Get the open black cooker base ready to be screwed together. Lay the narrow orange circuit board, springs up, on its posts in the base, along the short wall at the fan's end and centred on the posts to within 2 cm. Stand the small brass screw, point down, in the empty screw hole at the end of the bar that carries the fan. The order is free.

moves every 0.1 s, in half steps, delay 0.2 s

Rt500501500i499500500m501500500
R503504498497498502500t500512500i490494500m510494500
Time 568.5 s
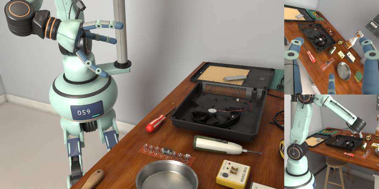C525 R471543436592538506507499400142t500418647i571541647m429541647e423472505

R507514493492494505500
R514526489486488508500t500510499i491495499m509495499
R520536483480484513500t500507499i491495499m509495499
R525540480476482515500t500506500i490495500m510495500
R526542481475480516500t500505500i490494500m510494500
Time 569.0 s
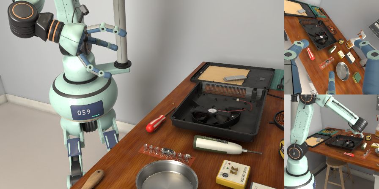C525 R474548434589545509515489402119t500432646i558533647m442534647e424474501

R525540480475480516500t500506500i489494500m511494500
R525542480475482516500t500507500i490494500m510494500
R525542480474482514500t500508500i490494500m510494500
R524542482474480514500t500508500i490494500m510494500
R524542482475480516500t500509500i490494500m510494500
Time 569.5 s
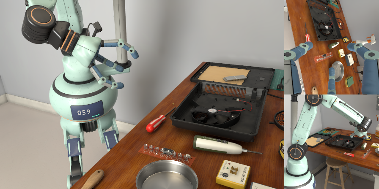C525 R481560428580559512536470412088t500443647i543525647m457525647e426477494

R525542480475482516500t500509500i490494500m510494500
R526542481475482516500t500511500i490494500m510494500
R526542481475482516500t500512500i490494500m510494500
R526540481475482516500t500512500i489494500m511494500
R526542481475480516500t500512500i491495500m509495500
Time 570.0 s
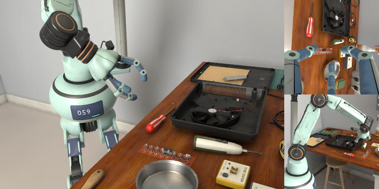C525 R487572423568573510556457429055t500458647i528516647m472516647e431480488

R524542482475480516500t500512500i495497500m505497500
R524542482474482514500t500512500i497498500m503498500
R526542481474482514500t500503499i494496498m506496498
R524542482475482516500t500513494i480489490m520489490
R524542482475482516500t500506498i493496497m507496497
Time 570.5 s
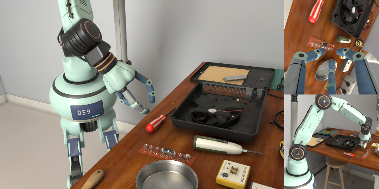C525 R494584418556583503574452452029t500475646i519511647m481511647e436484484

R524542482475480516500t500514495i487492492m513492492
R526544481475480516500t500496502i506504503m494504503
R526544481474482514500t500495503i511507505m489507505
R524542482474482514500t500493504
R524542485475482516500
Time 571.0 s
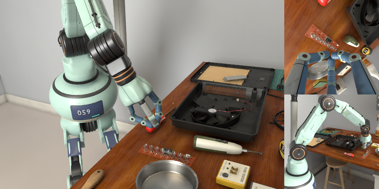C525 R501597412543590491587456479014t500481644i511507643m489507643e443489480

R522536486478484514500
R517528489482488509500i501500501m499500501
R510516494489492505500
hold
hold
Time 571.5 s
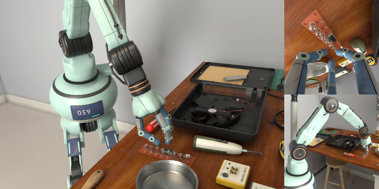C525 R505605409536591480593463498027t500478646i518511647m482511647e448492478

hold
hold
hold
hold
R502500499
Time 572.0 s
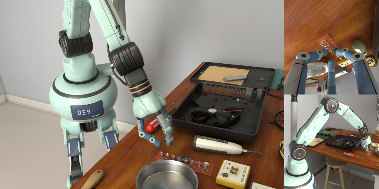C525 R505605409536591480593463498027t500478646i518511647m482511647e448492478

R507502493
R515504486
R526508477
R536510470500498500500
R541512467
R539512468500498500500
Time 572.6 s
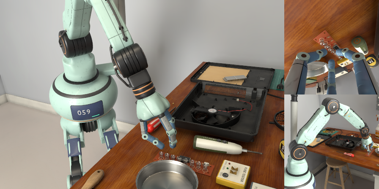C525 R509607405536591481593463499027t500478646i518511647m482511647e452497474

R529508475
R522506482499498498500
R511508491
R503514498
R500520500
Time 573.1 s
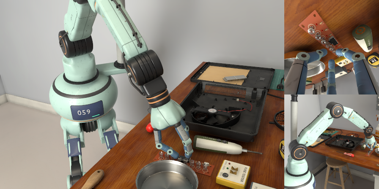C525 R518609398536591481593463500027t500478646i518511647m482511647e456504470

R500524500
R500522500
R500518500
hold
hold
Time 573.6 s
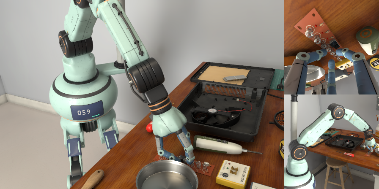C525 R518615398536591481593463501027t500478646i518511647m482511647e457507468

hold
Rt500504501i495497500m505497500
hold
Rt500505500i495497500m505497500
Rt500506500i495497500m505497500
Rt500506500i499499500m505497500
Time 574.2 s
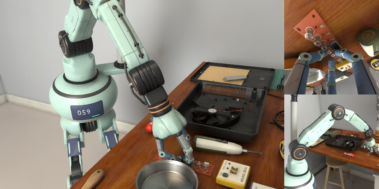C525 R518615398537591481593463501018t500482647i514509647m486508647e457507468

Rt500506499i500499499m505497499
R500502500t500507499m506497499
Rt500507499
Rm501500500
Rt500502498i494496497m504498497
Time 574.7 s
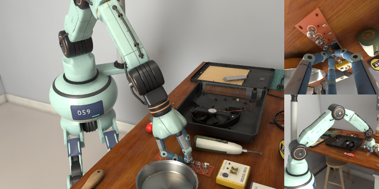C525 R518615398537591481593463501009t500490647i515509647m492505647e457507468

Rt500503497i491494496m506496496
Ri492494496
Ri493496497m505498497
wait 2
R500488500
R500474500
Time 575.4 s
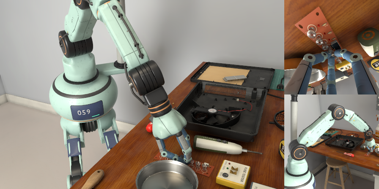C525 R518615398536591481593463501007t500490646i514509647m492503646e457507468

R504454507
R511438517m505500498
R520428528
R527432540
R536452553501498502500
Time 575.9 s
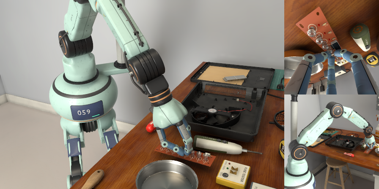C525 R519604400537591481593463501007t500490646i514509647m493504646e455499474

R543474565
R548492574500498500500
R551498577
R552502579502498499500
R551502574
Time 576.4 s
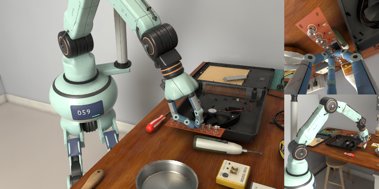C525 R530595417536591481593463502007t500490646i514509647m493504646e457492483

R540502560500498500500
R525502541500498500500
R513502520
hold
hold
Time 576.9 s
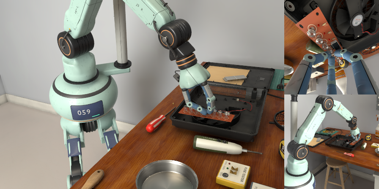C525 R541596433536591482593463503007t500490646i514509647m493504646e461491488

hold
R498508501501498502500i494495497
R497516499505494504500
R497520499505494504500
R497518499503496505500
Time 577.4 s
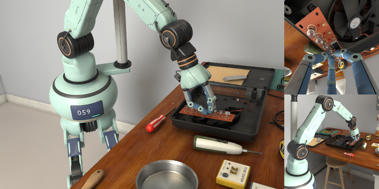C525 R541597433536592484593465504007t500490646i514509647m493504646e462492487

R500516500
R500516500
R500518500
R500520500
R500520500
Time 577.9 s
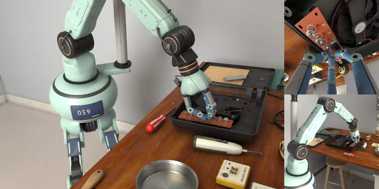C525 R540602433534593486594467505007t500490646i514509647m493504646e464494486

R500518500
R500512500
R500506500
R500502500
hold
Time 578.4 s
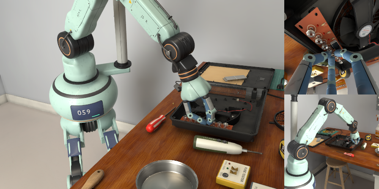C525 R540606433534593486594467505007t500490646i514509647m493504646e465496484

hold
Rt500502499i496498498m502500499
Rt500499500i500500501m501500500
Rt500498500i502501500m498501500
Rt500496500i504502500m496502500
R500502500t500493500i506503500m492505500
Rt500493500i506503500
Rt500496500i506502500
Rt500497501
Rt500497501i503500500
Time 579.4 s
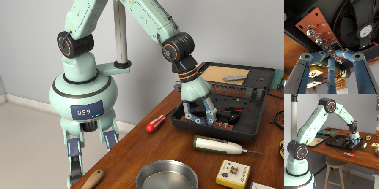C525 R540606433534593486594467505021t500484646i519512646m485508646e465496484

Rt500496501
Ri501500501
hold
R499496498t500496502
R499486498t500496502i500500501
R500470500i498499500
R498456504501502502500i494497500
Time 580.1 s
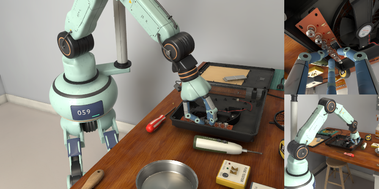C525 R540605433534593486594467505026t500481647i522512647m484509646e464495485

R497454514505508504500t500501499
R493458526508516509500t500502499
R489464535511522514500t500502499
R488466541512526516500
R489474535511524514500t500501500
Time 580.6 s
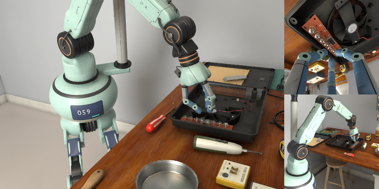C525 R538594438526596488596473493022t500481647i516509647m484509646e462490490

R491480527507518512500
R493488516505510508500
R498494508502504503500
hold
hold
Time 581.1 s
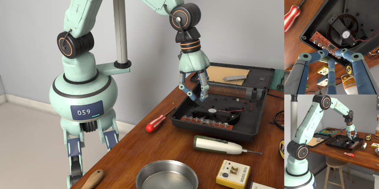C525 R536589444516598490596482478021t500481647i516509647m484509646e461488493

hold
Rt500497501i503502501m497502502
Rt500482505i516509504m484509505
Rt500462506i535520505m465520506
Rt500450501i547527500m454527500
Rt500457495i540523495m460523495
Rt500471494
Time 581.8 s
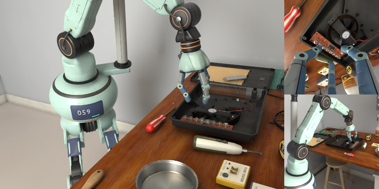C525 R536589444516598490596482478093t500445653i547527653m453527653e461488493

Rt500486496
hold
hold
R496502509501502502500t500513500i490494500m510495500
R494502520503504501500m510494500
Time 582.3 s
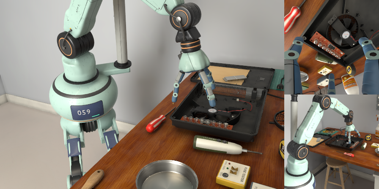C525 R536589444516598490596482478142t500417647i570541647m429541647e461488493

R490504532504506502500t500511499i490494499m509495499
R484504543503506505500t500507499i491495499m508495499
R484504546503506505500t500506500i490494500m509495500
R483506548503508505500t500505500i489494500m510494500
R482506547503508505500t500506500i489494500m510494500
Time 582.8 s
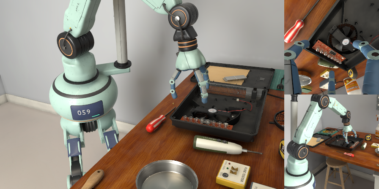C525 R533590454513599492595485473112t500434647i554531646m445532647e460485496

R483506548505508504500t500507500i489494500m510494500
R483504548505508504500t500508500i489494499m510494500
R485504547505508504500t500509500i489494495m510494497
R484506546503508505500t500509500i490494491m510494493
R482506547503506505500t500509500i489493488m510494490
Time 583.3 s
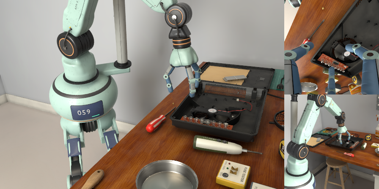C525 R528592467509599494593490465081t500445647i537522645m460523646e457482501

R483506548505506504500t500509498i491494491m511494489
R483506548505508504500t500512493i491495495m510494493
R484506546506508506500t500512490i492495498m509495496
R484504546504508507500t500512488i489494499m508496498
R484506546503508505500t500511492i495497500m510494499
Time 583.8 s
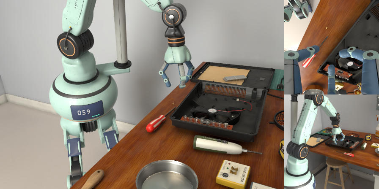C525 R523593480504600497591495459045t500462640i523513633m476514634e455479505

R484506546505506504500t500508496i495498500m505497500
R487510536505506504500t500506499i497499500m504497500
R492514524t500505500m503499500
R495520515t500505500m502499500
R499522506t500507500
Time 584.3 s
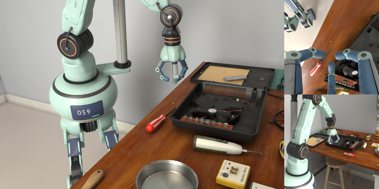C525 R519596490500600500588500453024t500475633i515509633m484509633e454478507

R500520500
R499514498t500502500
Rt500502498i496497497m505497497
R500502500t500500499i500499500m501499500
Rt500503498i496497497m504497497
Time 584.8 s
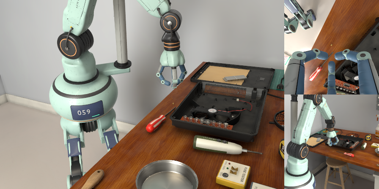C525 R519600491500600500588500453018t500482632i514508632m486508632e456479506

Rt500501501i502501501m498501501
R500502500
R500514500
R501530497
R501548497
R499560498
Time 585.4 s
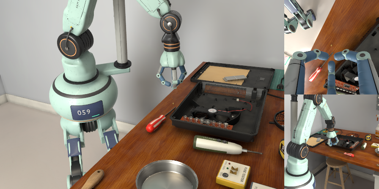C525 R519602491500600500588500453016t500483632i514508632m486508632e458481505

R500552500
R502538499
R499526498
R499518498
R500520500
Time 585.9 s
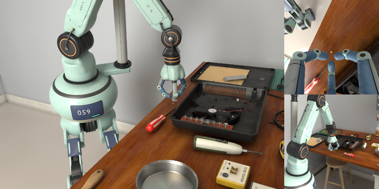C525 R519615490500600500588500453017t500483632i514508632m486508632e466486502

R500522500
R500520500
R500516500
R500510500
R500506500
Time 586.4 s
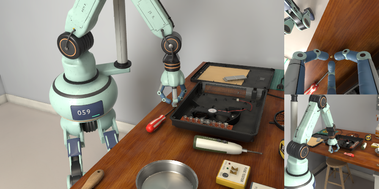C525 R519620490500600500588500453017t500483632i514508632m486508632e469488501

hold
hold
R500496500
R500492500
R501490502
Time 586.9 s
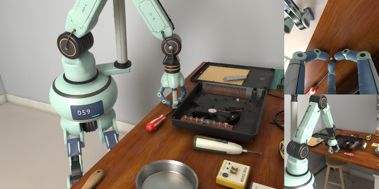C525 R519621490500600500588500453017t500483632i514508632m486508632e469488501

R501492502
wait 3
Rt500501500i499500500m501499500
Rm502499499
Rm501500500
Rt500501499i499499499m501499499
Rt500501500i499499500m501500500
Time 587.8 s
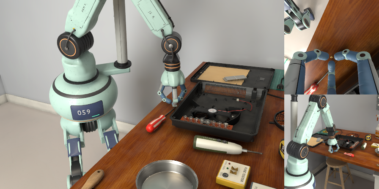C525 R519619490500600500588500453013t500485632i512507632m488507632e468488501

Rm501499500
Rt500501500i499500500
Rt500502501i498499501m501499501
Rt500501500i499499500m501500500
Rt500499500i501500500m500501500
Rt500501499i498499499m502499499
Rt500501500i499500500m500500501
hold
Ri500500501
hold
Rt500501500i499499500m502499499
Ri498499498m503498498
Ri499499499m501499499
Ri498499499m501499499
Ri500500501
Rt500501500i499500500m501499500
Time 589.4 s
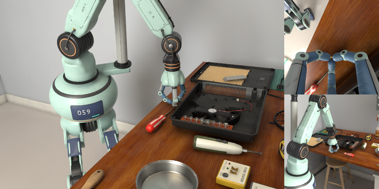C525 R519619490500600500588500453005t500488632i509506632m491505632e468488501

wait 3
Rt500501500i499499500m501500500
hold
Rt500500501i501500501m499501501
Rt500501500i499499500m501499500
Rt500500501i501500500m499500500
Rt500501500i500500501m500500501
Rt500505500i496498501m504498501
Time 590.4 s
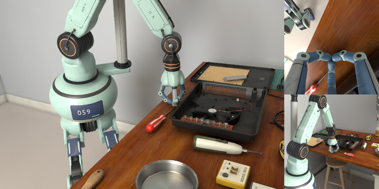C525 R519619490500600500588500453003t500490633i508505632m492504632e468488501

hold
Rt500505500i495497500
R500500500t500501498i498498497m503498497
hold
hold
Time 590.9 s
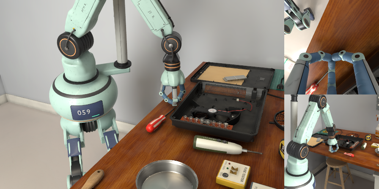C525 R519619490500600500588500453000t500493634i507504635m493504635e468488501

Rt500501499
hold
hold
hold
R500498500
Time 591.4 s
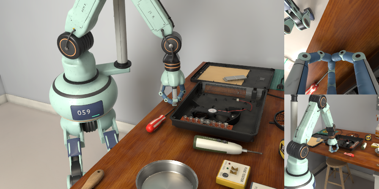C525 R519619490500600500588500453001t500492633i508504633m493504633e468488501

R500496500
R500496500
R500494500
R500492500
R500490500
R500486500
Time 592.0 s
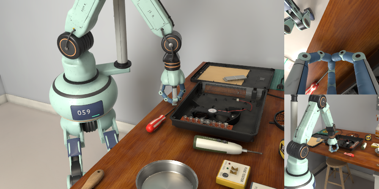C525 R519618490500600500588500453001t500492633i508504633m493504633e467487502

R500486500
R500488500
hold
R500498500
Ri497500498
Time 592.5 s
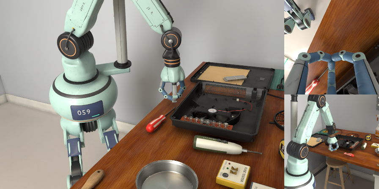C525 R519615490500600500588500453001t500492633i508504633m493504633e465485503

hold
R500498500
R500488500
R500474500
R502452499
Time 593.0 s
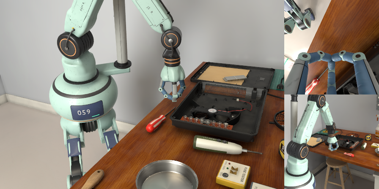C525 R519614490500600500588500453001t500492633i507504633m493504633e465485503

R502438496500496500500
R505448490497488499500
R510470482496480498500
R515488474493472497500i498499499m503498497
R515496472492468495500
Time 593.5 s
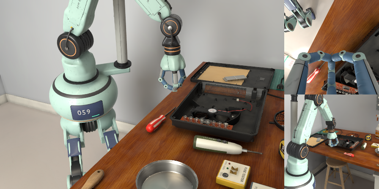C525 R520602489501600499591498459001t500492633i507504633m493504633e458480505

R515500472492468495500
R515500472493466497500
R517500471493468497500
R517500471492468495500
R514500470491468494500
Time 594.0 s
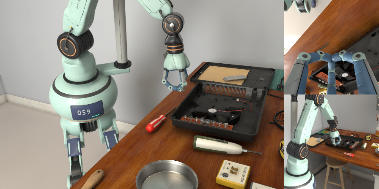C525 R524601481506600494599494488001t500492633i508504633m493504633e459482504

R514500470492468495500
R515500472492466495500
R515500472492466495500
R514500470492468495500
R514502470492468495500
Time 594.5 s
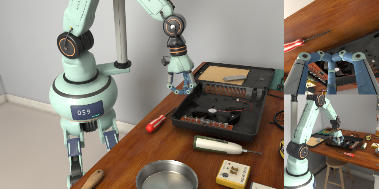C525 R529601473513599490597489520001t500492633i508504633m493504633e459483501

R517508471492468495500
R515512472492470495500
R512512478493474497500
R507510484496482498500
R504506491
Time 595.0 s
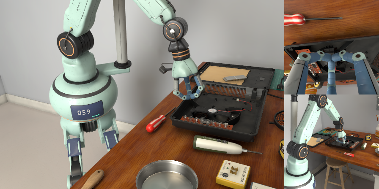C525 R533603465520597489587488548001t500492633i508504633m493504633e461485498

R501502497499498498500
hold
hold
R500508500
R500516500
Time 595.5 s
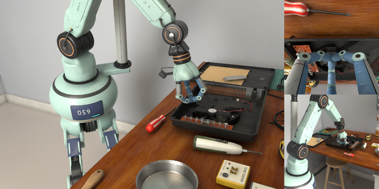C525 R534604463522597489583488554001t500492633i508504633m493504633e462486497

R500522500
R500524500
R500520500
R500512500
R500506500
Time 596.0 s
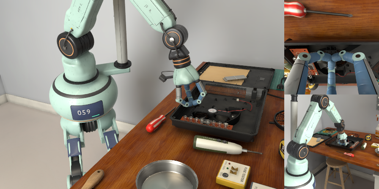C525 R534609463522597489584488554001t500492633i508504633m493504633e464488496

hold
hold
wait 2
R499502498
hold
hold
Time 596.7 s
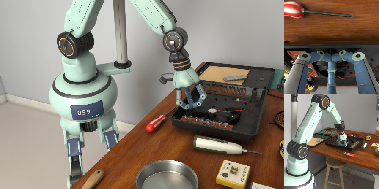C525 R534610463522597489584488554001t500492633i508504633m493504633e464488496

hold
R500502500
hold
R500504500
hold
R500502500
R500502500
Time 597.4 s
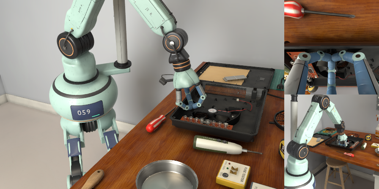C525 R534611463522597489584488554001t500492633i508504633m493504633e465489495

R500504500
hold
hold
R500504500499500498500
R500504500498500497500
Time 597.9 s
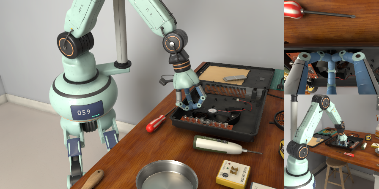C525 R534611463522597489584488554001t500492632i507504632m493504633e465489495

R498502501497500495500
R498502501497500495500
R498502501500500496500
R500502500500500496500
R500502500497500495500
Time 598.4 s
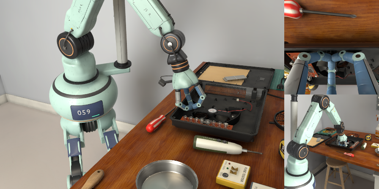C525 R534611463525596486583486554001t500492632i507504632m493504633e464488496

R498502501497500495500
hold
hold
hold
R500500500
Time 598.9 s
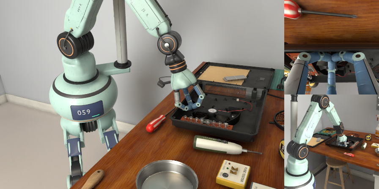C525 R534611463529595485582484554001t500492632i507504633m493504633e463487496

R502498499
R502496499501500502500
R502494499502500503500
R502496499503500508500
R502498499505500511500
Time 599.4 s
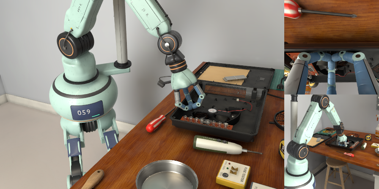C525 R534611463528595486582484554001t500492633i507504633m493504633e463487496

R502498499506500510500
R500500500505500508500
R500500500
hold
hold
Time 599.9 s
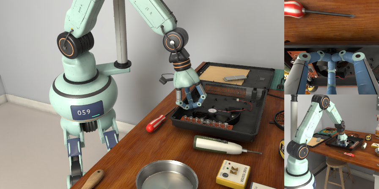C525 R534610463520597490584489554001t500492633i507504633m493504633e465489495

R500502500
hold
R500502500
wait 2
R500502500
R499504498
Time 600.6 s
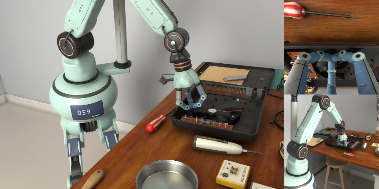C525 R534611463520597490584489554001t500492633i507504633m493504633e465489495

hold
hold
hold
R501502502
hold
hold
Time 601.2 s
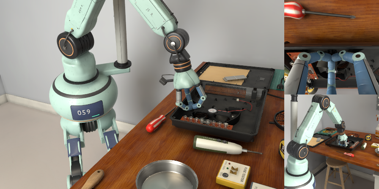C525 R534611463520597490584489554001t500492633i507504633m493504633e465489495

hold
R500500500
R500498500
R502496499
hold
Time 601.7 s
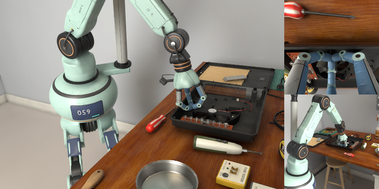C525 R534611463520597490584489554001t500492633i507504633m493504633e465489495

R502500499
hold
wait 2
R500502500
hold
R500502500
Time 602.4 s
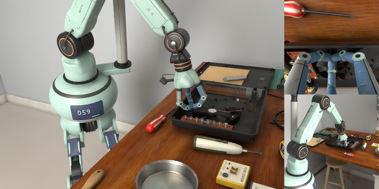C525 R534611463520597490584489554001t500492633i507504633m493504633e465489495

R500502500
hold
R500502500
hold
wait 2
R500502500
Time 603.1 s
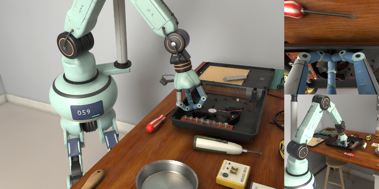C525 R534611463520597490584489554001t500492633i507504633m493504633e466489495

hold
hold
R500502500
hold
hold
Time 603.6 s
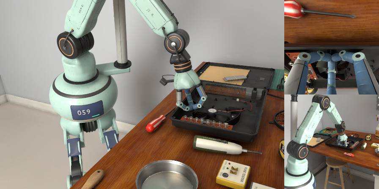C525 R534611463520597490584488554001t500492633i507504633m493504633e466489495

hold
R500500500
hold
hold
R502500499t500501500i499499500m502499499
Rt500500499i499500500m501500500
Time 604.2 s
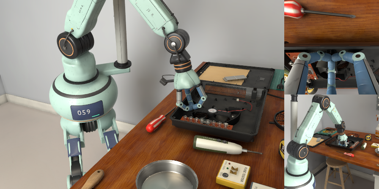C525 R534611463520597490584489554001t500492633i508504633m493504633e466489495

R502500499t500498500i502501500m498501500
Rt500495500i504503500m496502500
Rt500493500i507504500m492505500
Rt500494500i505503500m491505500
Rm492505501
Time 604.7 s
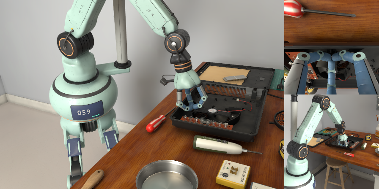C525 R534611463520597490584489554006t500488633i510506633m491505632e466490495

Rm494504501
R500498500t500495500i505503500m493504501
R500492500t500488501i510506500m487508500
R500482500m491505500
R493468504499500498500t500493500m496502500
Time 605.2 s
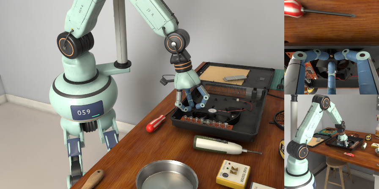C525 R534611463520597490584489554024t500481633i516509633m481511633e465489495

R483456511497500495500t500498499m501499500
R468446517495500489500
R456440523493500485500
R449438527492500484500
R449442527490500485500
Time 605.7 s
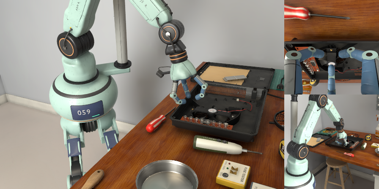C525 R530600465526596487583485554040t500472632i524514633m475514632e453480502

R459452521492500486500
R472466515496500490500
R485486507
R497498502500500500500
hold
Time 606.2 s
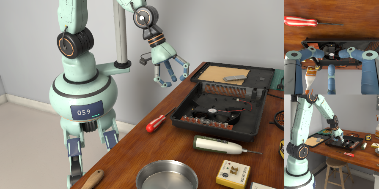C525 R519587471538591480581478555040t500472632i524514633m476514632e437472510

hold
hold
hold
hold
hold
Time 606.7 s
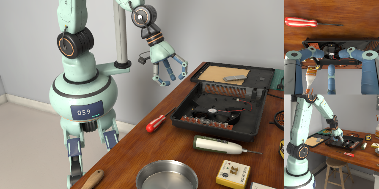C525 R519587471537591480581479555040t500472632i524514633m476514632e437472510

hold
hold
hold
hold
hold
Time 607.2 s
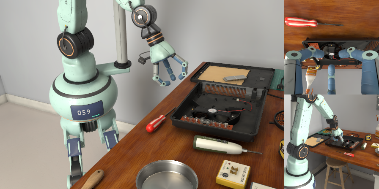C525 R519587471537591480581479555040t500472632i524514633m476514632e437472510

done
